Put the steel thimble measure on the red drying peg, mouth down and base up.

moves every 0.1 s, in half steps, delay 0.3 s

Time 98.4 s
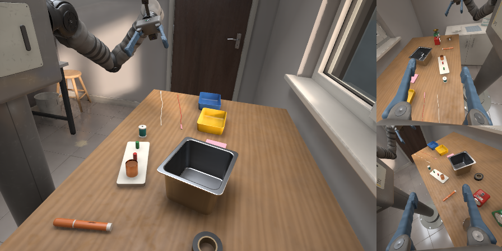C530 R435537300538557573584512447124e357563248 L467537439505541409405531508124e410571519

hold
L502502494503500500500
L508504484504500498500
L518510463510500498500
L530516439517498496500
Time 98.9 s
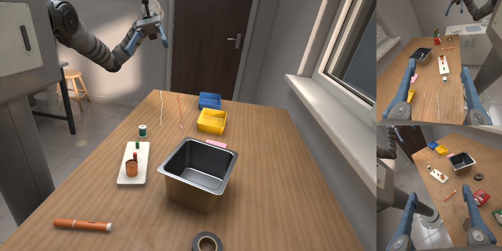C530 R435537300538557573584512447124e357563248 L467537439505541409405531509124e411571519

L542520415525498495500
L550526399529498493500
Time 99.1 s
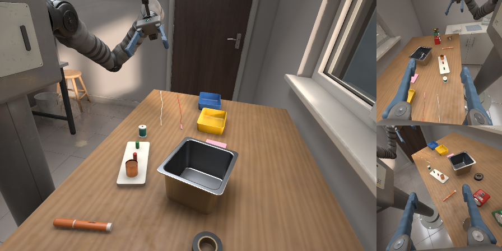C530 R435537300538557573584512447124e357563248 L468537437505543410405531509124e412570519

L551528394532498493500e603402507
L551528402529498493500e605416489
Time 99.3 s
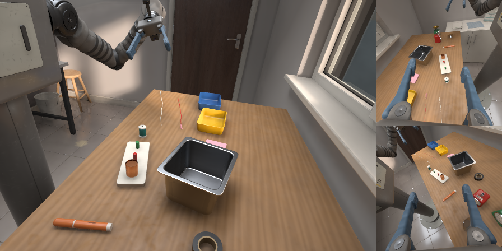C530 R435537300538558573584512447124e357563248 L472539431506548413406531511124e417565521

L550528409528496492460e615454455
L549528406528496492460e626484423
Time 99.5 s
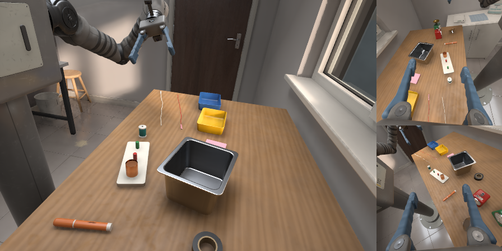C530 R435537300538558573584512447124e357563248 L476541422506556418406532514124e426557522

L552530397529498493460e637492398
L555530390532500493500e637482385
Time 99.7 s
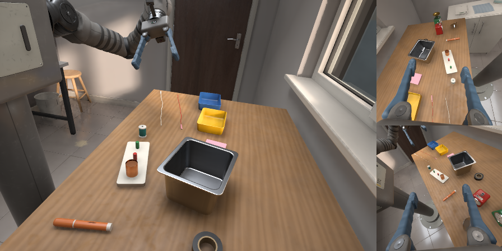C530 R435537300538558573584512447124e357563248 L480544414508563423407532517124e435551520

L556532388535500493460e629470379
L558534387535500493460
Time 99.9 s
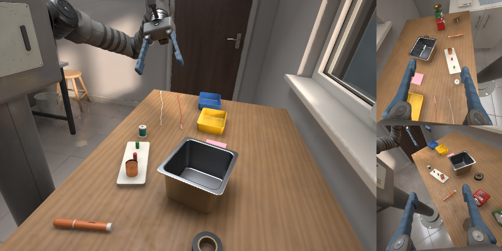C530 R435537300537558573584512447124e357563248 L484546406509569428407532519106e446551512

L558538387535500493460
L556540388535500493460
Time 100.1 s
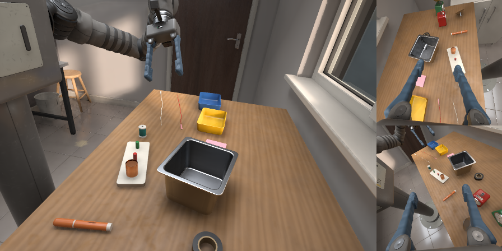C530 R435537300537558573584512447124e357563248 L489549397510575435408531522084e457549502

L555540390535500493460
L555542393535500493468
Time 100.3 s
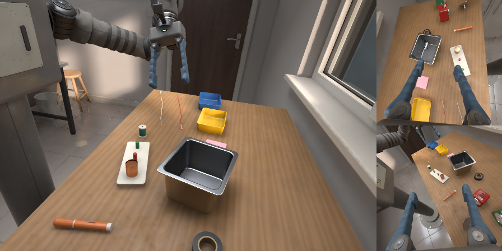C530 R435537300538558573584512447124e357563248 L495553386511582444408530526055e466546492

L555544393534500494500
L556548395534500494500
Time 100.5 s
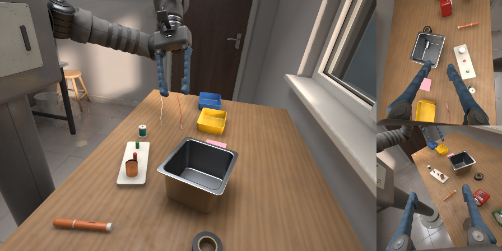C530 R435537300538558573584512447124e357563248 L498555379512586451409529529044e473542481

L554552397534500494500e533458353
L553560398534502494500e521460349
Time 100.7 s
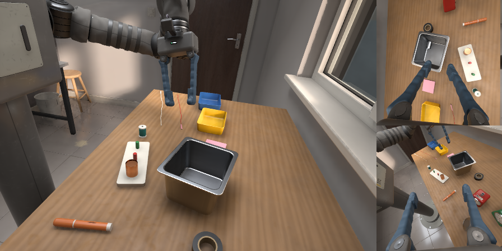C530 R435537300538558573584512447124e357563248 L503559370513590459409527532037e478537470

L553566401535502495500e511460348
L548568410532502496500e499458357
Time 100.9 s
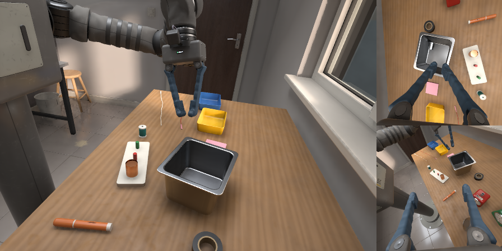C530 R435537300538558573584512447124e357563248 L508564360514595470409524535012e481533459

L544564425529502496500e492458371
L533550444522500495500
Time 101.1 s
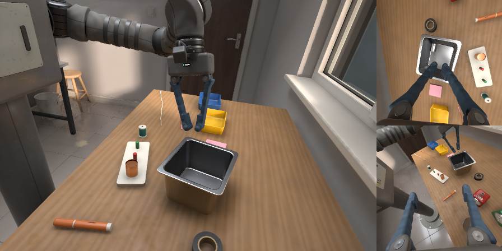C530 R435537300538558573584512447124e357563248 L513570352514597480410521538012e483530446

L522536464514500496500
L512522479508500496500
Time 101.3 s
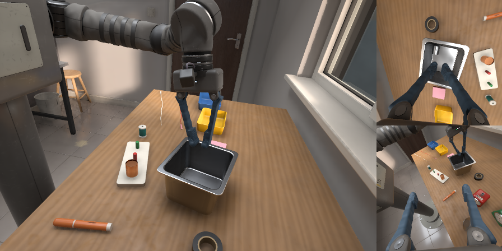C530 R435537300538558573584512447124e357563248 L516575346514598488410518540012e483526435

hold
hold
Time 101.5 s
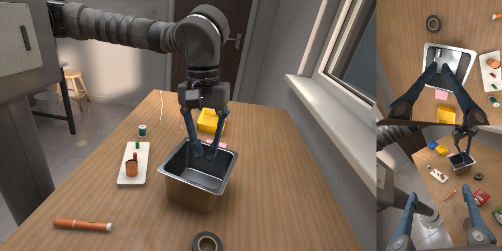C530 R435537300538558573584512447124e357563248 L518578344515599492410517541012e482524428

hold
hold
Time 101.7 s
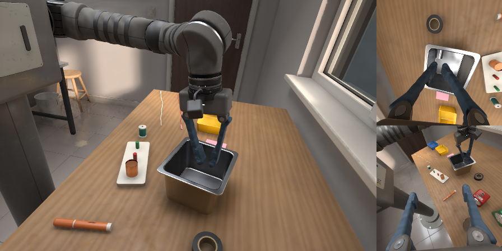C530 R435537300538557573584512447124e357563248 L518579342516599493410517541012e481524426

L501512498
L504528495
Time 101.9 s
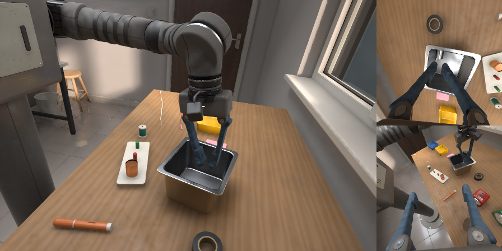C530 R435537300538557573584512447124e357563248 L518579342516599493410517541012e481524425

L506552492
L509572489
L510586488
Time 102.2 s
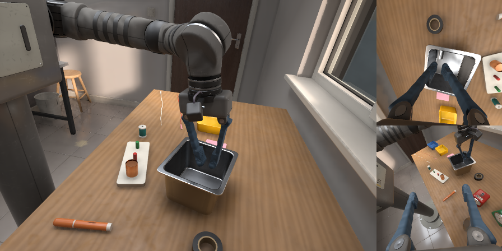C530 R435537300538557573584512447124e357563248 L519580342516598493410517541012e481525425

L513590487
L510580491
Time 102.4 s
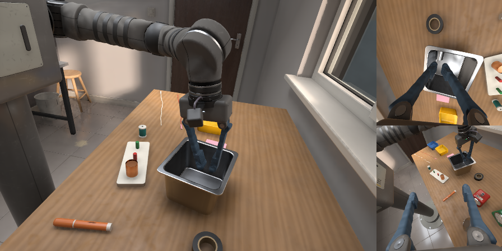C530 R435537300538557573584512447124e357563248 L519584342516599493410517541012e480528424

L509564492e492526491
L507544495e497514495
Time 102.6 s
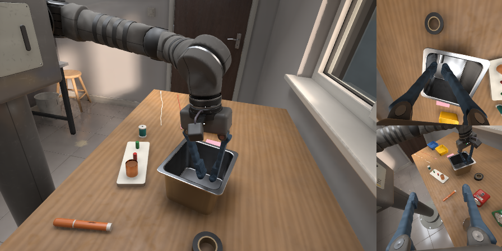C530 R435537300538557573584512447124e357563248 L520593340516599493410517541012e480532422

L504530498
L503520503499500502500
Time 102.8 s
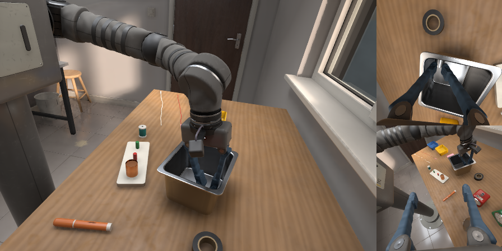C530 R435537300538557573584512447124e357563248 L521598340515599493410517541012e479535421

L502510507502500504500
L503510518505500509500
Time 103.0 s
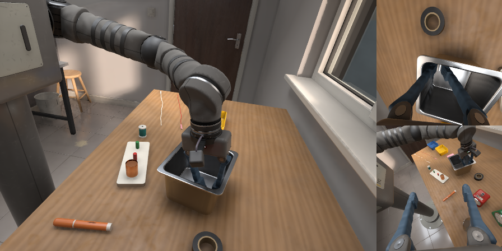C530 R435537300538557573584512447124e357563248 L522601339516599493410517541012e478536421

L504508529507500514500
L501506543509500518500
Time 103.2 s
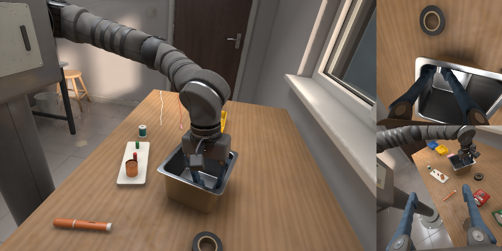C530 R435537300538557573584512447124e357563248 L522602340515599493410516541012e478536421

L499506548509500520500
L498506550511500522500
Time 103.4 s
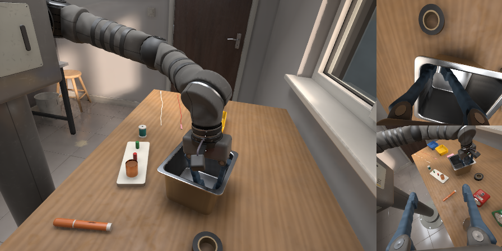C530 R435537300538557573584512447124e357563248 L522603341513599494410514541012e478535420

L496506549511500522500
L492506548509498518500
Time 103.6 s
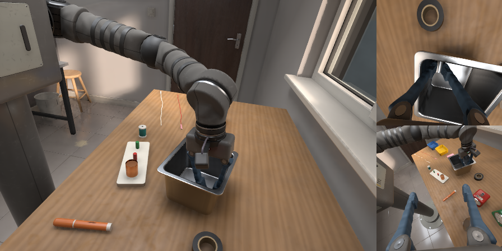C530 R435537300538557573584512447124e357563248 L522602344508600496410509542012e479534421

L490506546
L490506544
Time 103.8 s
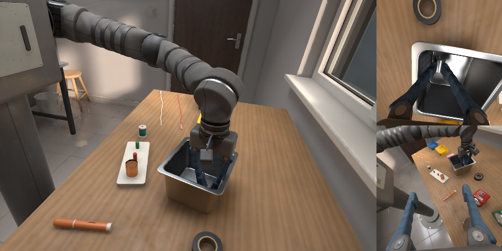C530 R435537300538557573584512447124e357563248 L522603348502600499409502542012e479533421

L491504536502500504500
L494500526503500503500
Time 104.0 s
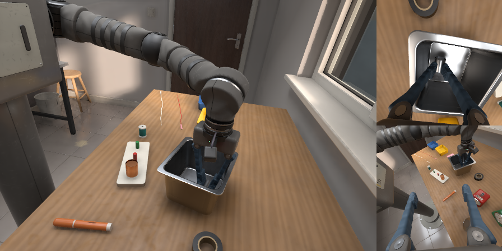C530 R435537300538557573584512447124e357563248 L521603351497600501409497542012e480532423

L496492515504500501536
L496488505507500495500
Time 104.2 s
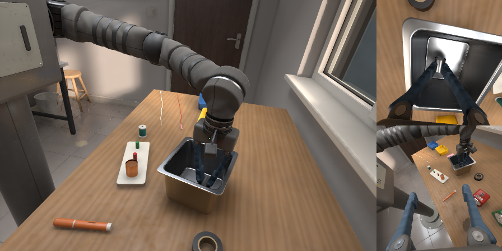C530 R435537300538557573584512447124e357563248 L520603355496600501409496541012e480533426

L495484496510500491500
L493484489516502487500
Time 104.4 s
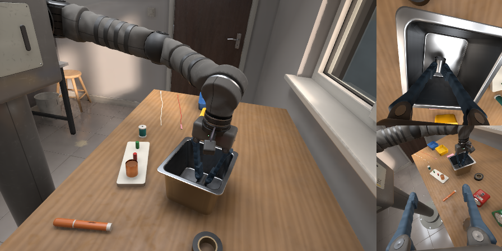C530 R435537300538557573584512447124e357563248 L520602357496600502409495541012e481532427

L493488486518502484500
L492492488517500486500
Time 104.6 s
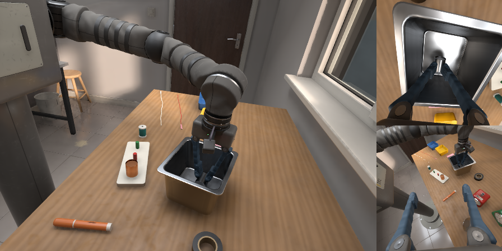C530 R435537300538557573584512447124e357563248 L520602357497600504409496541018e481531427

L495496491513500487500
hold
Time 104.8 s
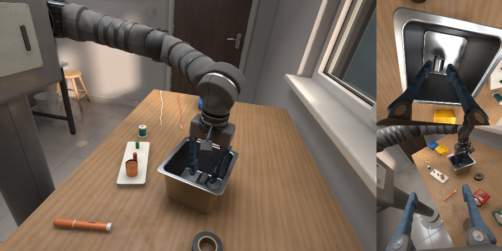C530 R435537300538557573584512447124e357563248 L519600356502600510409498542048e480529424

hold
hold
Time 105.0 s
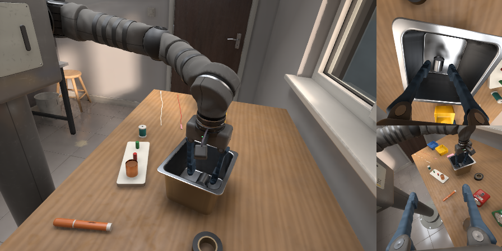C530 R435537300538557573584512447124e357563248 L519600355505599513409499542048e480528422

hold
L500502500507500498500
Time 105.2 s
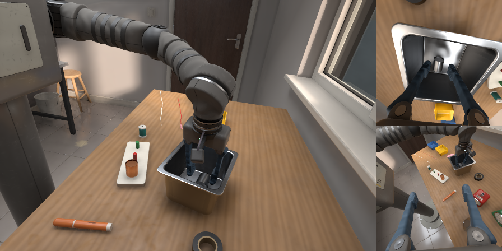C530 R435537300538557573584512447124e357563248 L518600355507599515409500542048e480528421

L502506501514500496500
L503512500525500489500
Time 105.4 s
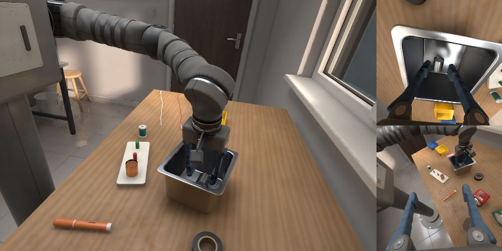C530 R435537300538557573584512447124e357563248 L518600355508599515409500542048e480528421

L504516501534500484500
L507518501539502481500
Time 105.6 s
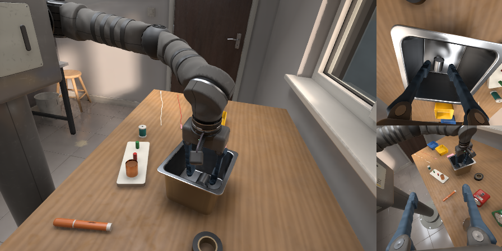C530 R435537300538557573584512447124e357563248 L519600355509598520409500542048e479527419

L507518501539502481500
L504520501531500484500
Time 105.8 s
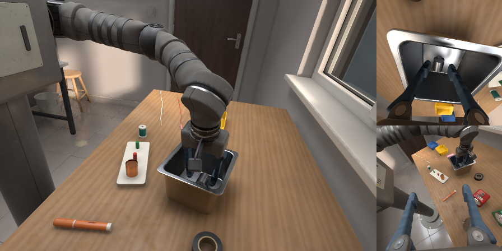C530 R435537300538557573584512447124e357563248 L519602355513595529409500542048e477527413

L503522500520500488500
L503520500
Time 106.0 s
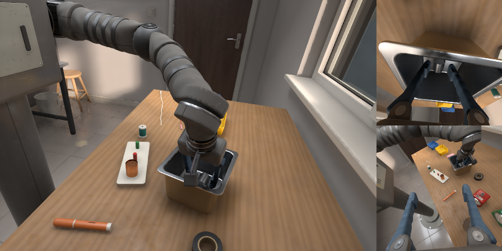C530 R435537300538557573584512447124e357563248 L520603355518590540409500542048e474527405

L500514500
L500508500
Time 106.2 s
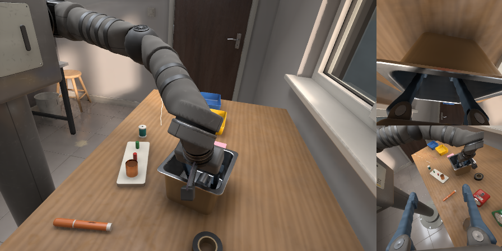C530 R435537300538557573584512447124e357563248 L520605355520588544409500542048e470528399

hold
hold
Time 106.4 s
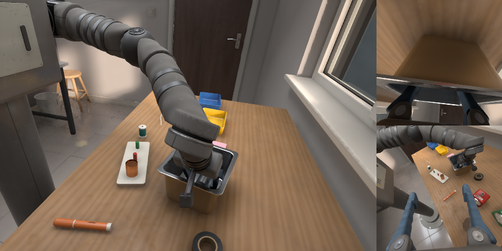C530 R435537300538557573584512447124e357563248 L520606355521587545409500542048e470529398

L500502500500500500474
hold
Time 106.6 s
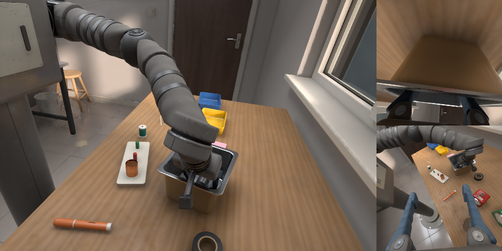C530 R435537300538557573584512447124e357563248 L520607355521587545409500542048e469529398

hold
hold
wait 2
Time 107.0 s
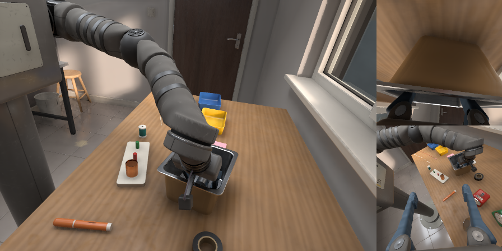C530 R435537300538557573584512447124e357563248 L520607355521587545409500542048e469530398

hold
hold
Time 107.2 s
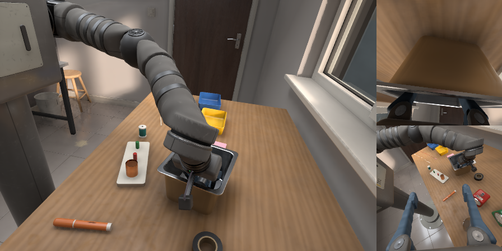C530 R435537300538557573584512447124e357563248 L520607355521587545409500542032e469530398

L500492500
L500484500
L500470500
L500456500499500502500e510476513
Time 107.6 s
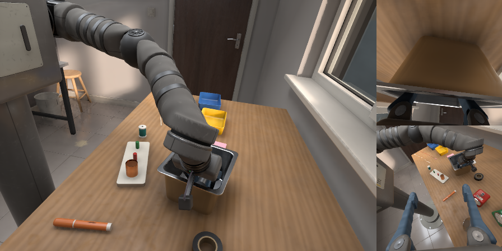C530 R435537300538557573584512447124e357563248 L520607355521587545409500542032e469529398

L497438500496500502500
L495428503492498504500
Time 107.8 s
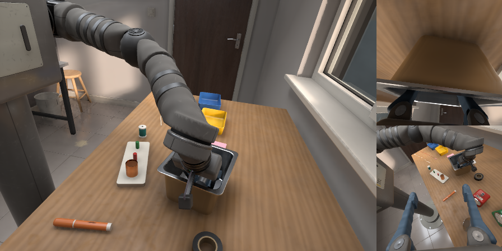C530 R435537300538557573584512447124e357563248 L520605355521587545409501542032e470528398

L488420505486498504500
L484420507482498506500
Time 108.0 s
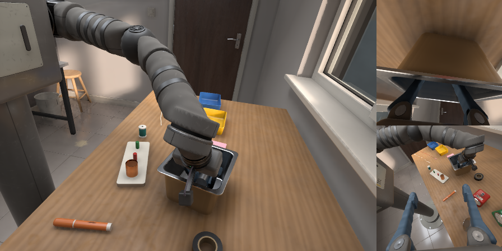C530 R435537300538557573584512447124e357563248 L520602355521587545409501542032e471525400

L475422511476498506500
L469426513472498508500
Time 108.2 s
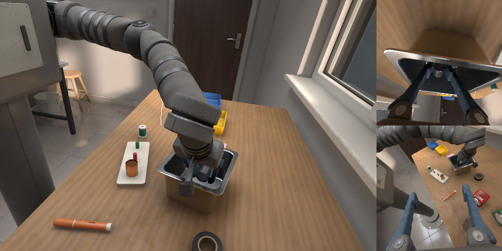C530 R435537300538557573584512447124e357563248 L519596355521588542409501542032e473521404

L460434516465496510500
L455444517460496514500e534502622
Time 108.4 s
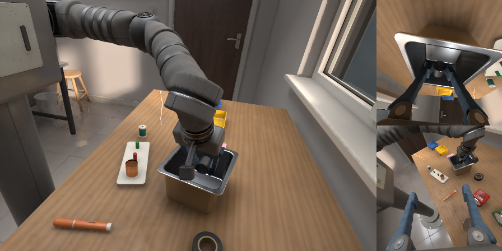C530 R435537300538557573584512447124e357563248 L518589356520591538409502542032e476516410

L447456521456496515500
L441468524454496514500
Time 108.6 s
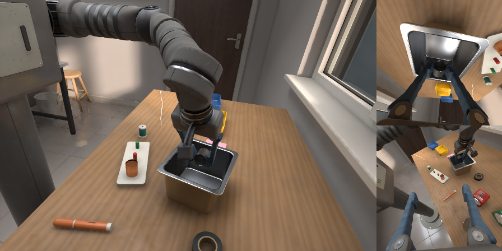C530 R435537300538557573584512447124e357563248 L514582357517595528409505541032e479513419

L437480529454496514500
L433490530456496515500
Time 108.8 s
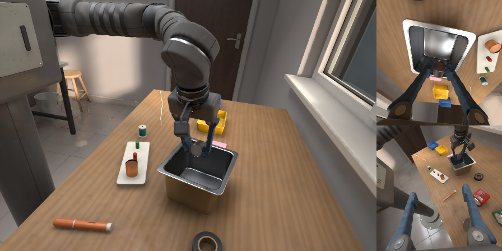C530 R435537300538557573584512447124e357563248 L510578358513598516408506539032e482515429

L433496530455496517500
L433500528455496517500
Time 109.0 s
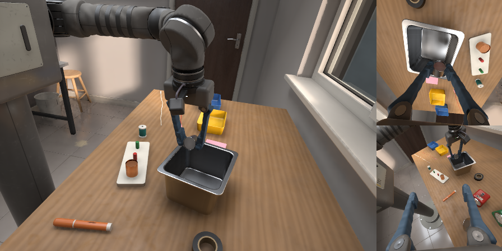C530 R435537300538557573584512447124e357563248 L505575360510599503408508537032e483518440

L433502530455494517500e475596612
L433504530456496518500e463600607
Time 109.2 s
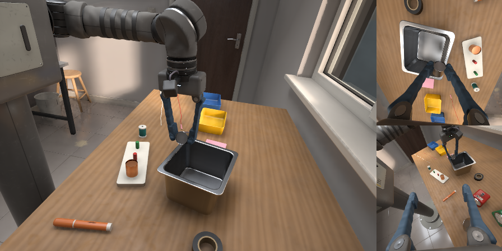C530 R435537300538557573584512447124e357563248 L501575362507600494407509536032e483524451

L432506529456496518500
L432508529456496518500
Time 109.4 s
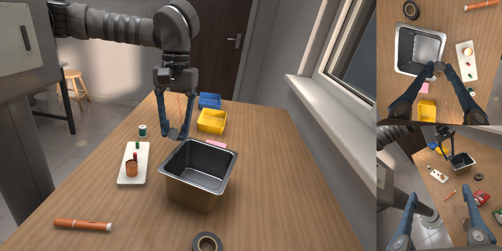C530 R435537300538557573584512447124e357563248 L495575364503598481406510534032e481532460

L433512528456496518500
L435518529455498520500
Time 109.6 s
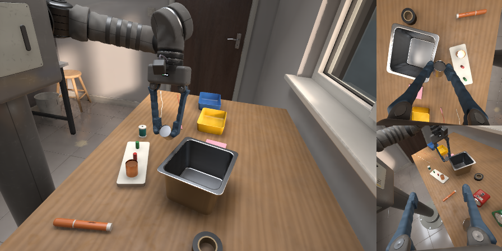C530 R435537300538557573584512447124e357563248 L490575367499595468405509531032e478540469

L441528527455498520500
L447538523455498520500
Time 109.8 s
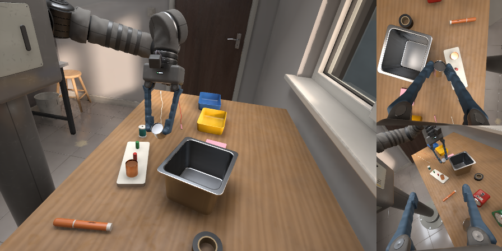C530 R435537300538557573584512447124e357563248 L483576370494589454404508528032e473548477

L456548518455498520500
L464554515456498518500
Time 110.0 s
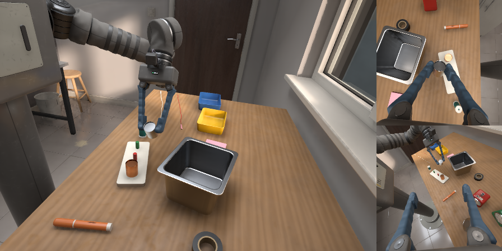C530 R435537300538557573584512447124e357563248 L478578372490582443404507527032e466556485

L474558510459498518500
L481556507463498516500
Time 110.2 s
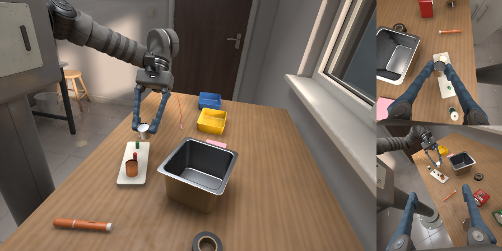C530 R435537300538557573584512447124e357563248 L475581373486575436404505526032e458563492

L486546504470498514500
L492534504480498509500
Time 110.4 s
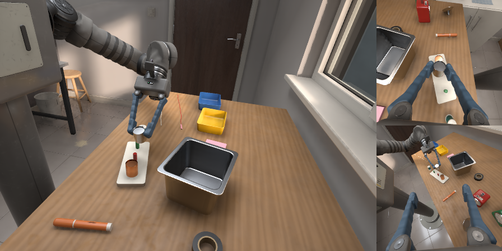C530 R435537300538557573584512447124e357563248 L472585374483566427403503525032e450569497

L499518502488498505500
L500508500
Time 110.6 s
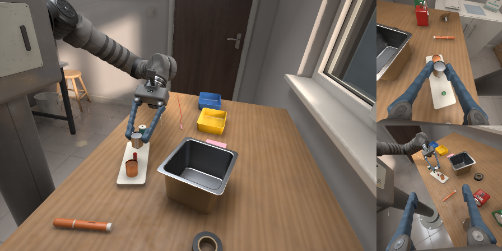C530 R435537300538557573584512447124e357563248 L470590375480557420403501525032e443573499

L500502500497500500500
L500502500
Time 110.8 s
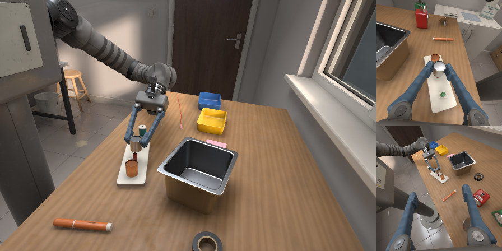C530 R435537300538557573584512447124e357563248 L469592375479551417403500524032e440575500

hold
hold
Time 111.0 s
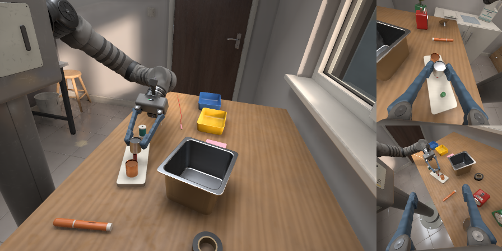C530 R435537300538557573584512447124e357563248 L470593375479550416403500524032e440575500

hold
hold
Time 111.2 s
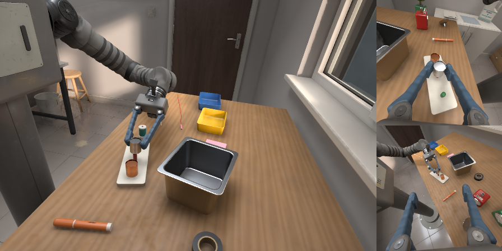C530 R435537300538557573584512447124e357563248 L469593375479550416403500524032e440575500

L497502500
L496506502
L496510502
L499512502
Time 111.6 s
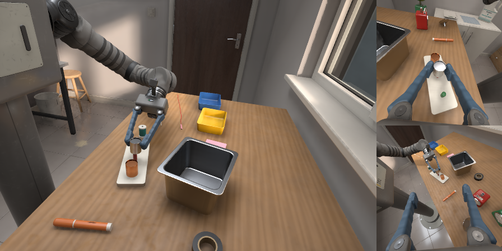C530 R435537300538557573584512447124e357563248 L470593375479550416403500524032e440575500

L500512500e493508496
L500512500
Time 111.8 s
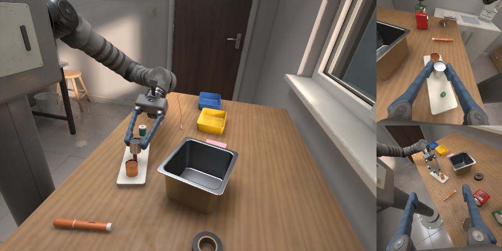C530 R435537300538557573584512447124e357563248 L469593375479550416403500524032e439575500

L500514500
L500514500
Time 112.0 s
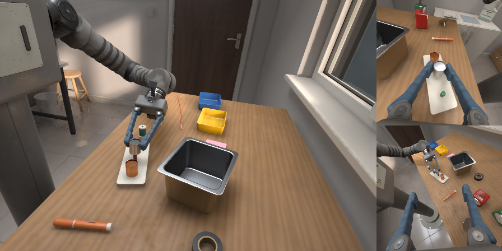C530 R435537300538557573584512447124e357563248 L469594375479550416403500524032e439576500

L500514500
L500514500
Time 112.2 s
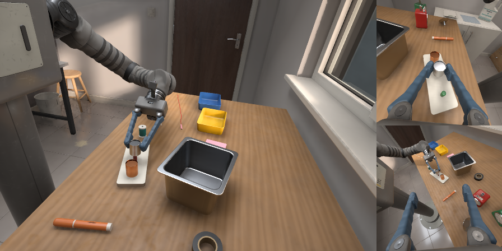C530 R435537300538557573584512447124e357563248 L469596375479550416403500524032e438577500

L500514500
L500514500
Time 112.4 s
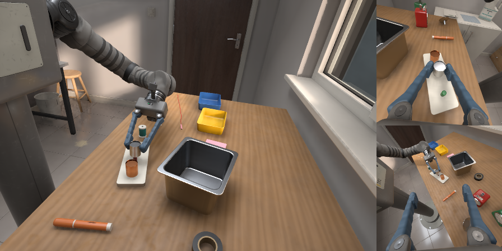C530 R435537300538557573584512447124e357563248 L469597375479550416403500524032e438577500

L500514500
L500514500
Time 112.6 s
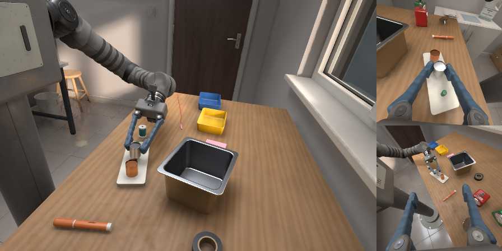C530 R435537300538557573584512447124e357563248 L469598375479550416403500524032e438577500

L500514500
L500514500
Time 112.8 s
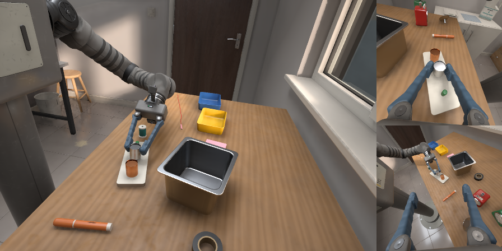C530 R435537300538557573584512447124e357563248 L469599375479550416403500524032e437578500

L500514500
L500514500
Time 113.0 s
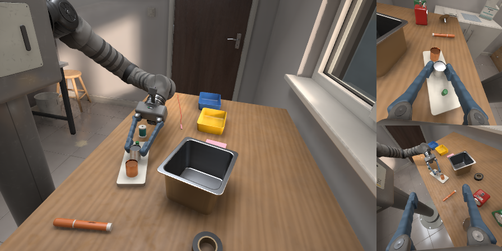C530 R435537300538557573584512447124e357563248 L469600375479550416403500524032e437578500

L500500500
hold
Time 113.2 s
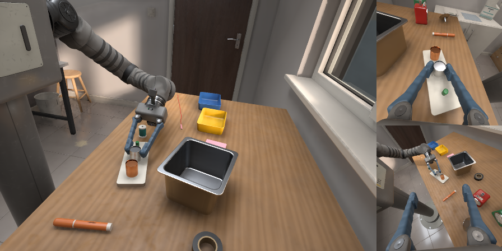C530 R435537300538557573584512447124e357563248 L469601375479550416403500524032e437578499

hold
hold
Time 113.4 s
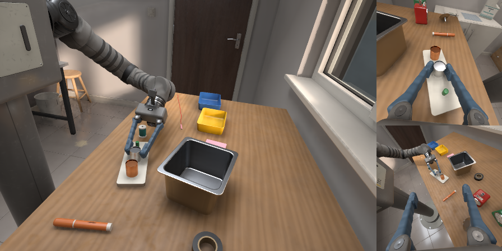C530 R435537300538557573584512447124e357563248 L469601375479550416403501524032e436578500

hold
hold
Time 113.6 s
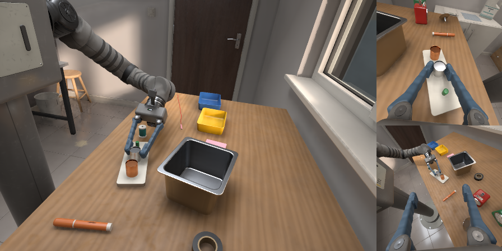C530 R435537300538557573584512447124e357563248 L469601375479550416403500524032e437578499

L500500500500500500510
hold
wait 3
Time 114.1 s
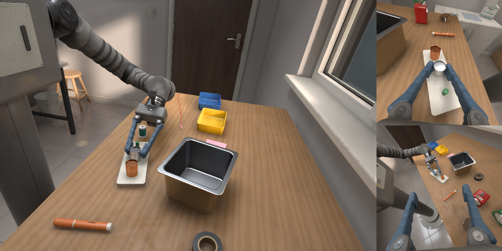C530 R435537300538557573584512447124e357563248 L469601375479550416403500524032e437578499

hold
hold
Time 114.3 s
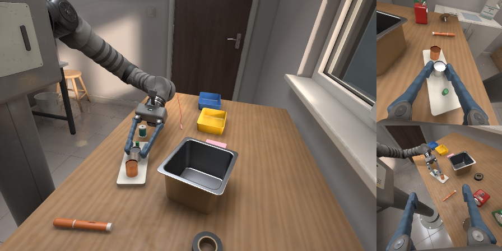C530 R435537300538557573584512447124e357563248 L469601375479550416403500524042e437578499

L502496504
L502492507
L503482515
L505470522
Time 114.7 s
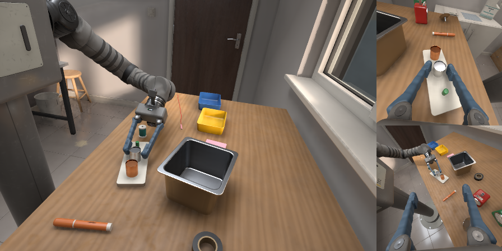C530 R435537300538557573584512447124e357563248 L469601375479550416403500524042e437578500

L507456532
L509444536
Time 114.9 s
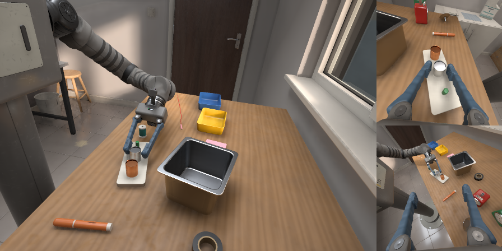C530 R435537300538557573584512447124e357563248 L469601376479550416403500524042e437577500

L511432540
L511420543
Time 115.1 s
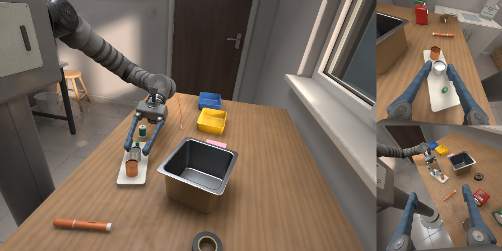C530 R435537300538557573584512447124e357563248 L470598378479550416403500524042e437575502

L511414543
L509416539
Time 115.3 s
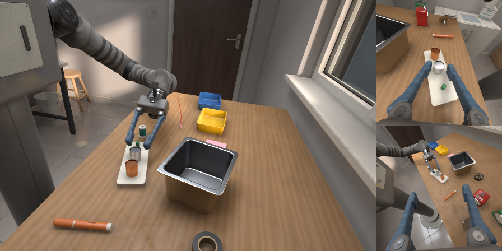C530 R435537300538557573584512447124e357563248 L470593381479550416403500524042e437572505

L509432530
L505452522
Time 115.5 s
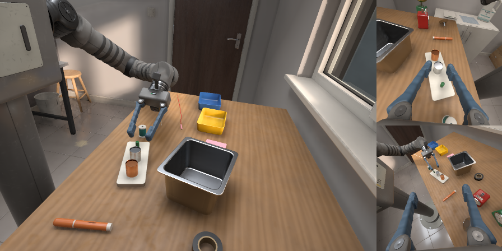C530 R435537300538557573584512447124e357563248 L471587385480550416403500524042e438568508

L503474513
hold
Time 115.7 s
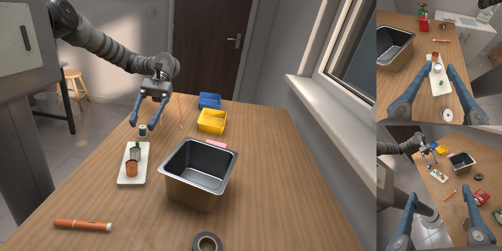C530 R435537300538557573584512447124e357563248 L472580388480550416403500524042e439565510

hold
L500498500
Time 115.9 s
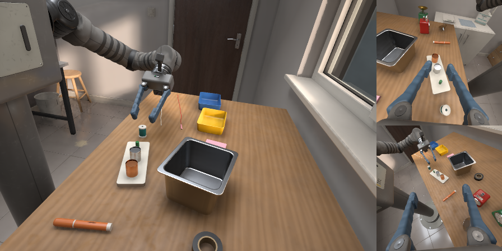C530 R435537300538557573584512447124e357563248 L473576390479550416403500524042e439563511

hold
hold
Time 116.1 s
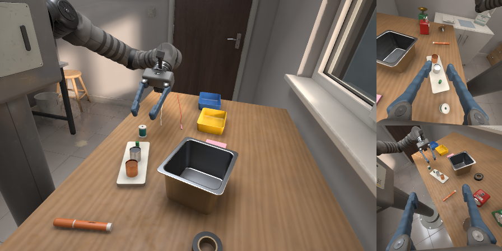C530 R435537300538557573584512447124e357563248 L473575390479550416403500524042e439563511

L500500500
hold
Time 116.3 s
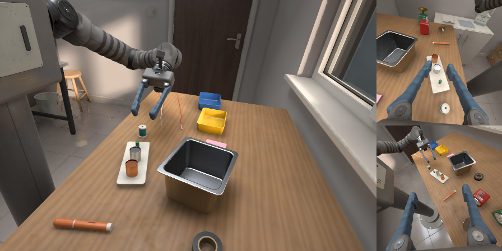C530 R435537300538557573584512447124e357563248 L473575390479550416403500524042e439563511

hold
hold
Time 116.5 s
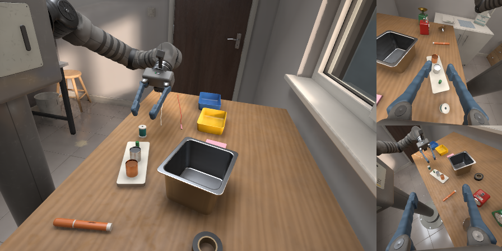C530 R435537300538557573584512447124e357563248 L473575390479550416403500524042e439563511

hold
hold
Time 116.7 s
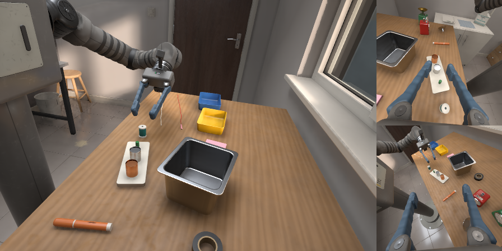C530 R435537300538557573584512447124e357563248 L473575390479550416403500524042e439563511

hold
hold
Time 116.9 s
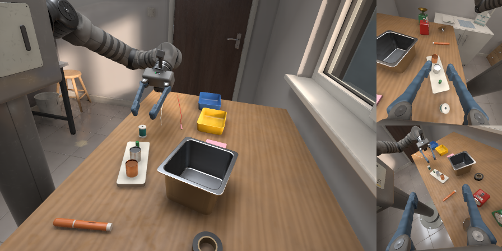C530 R435537300538557573584512447124e357563248 L473575390479550416403500524042e439563511

done
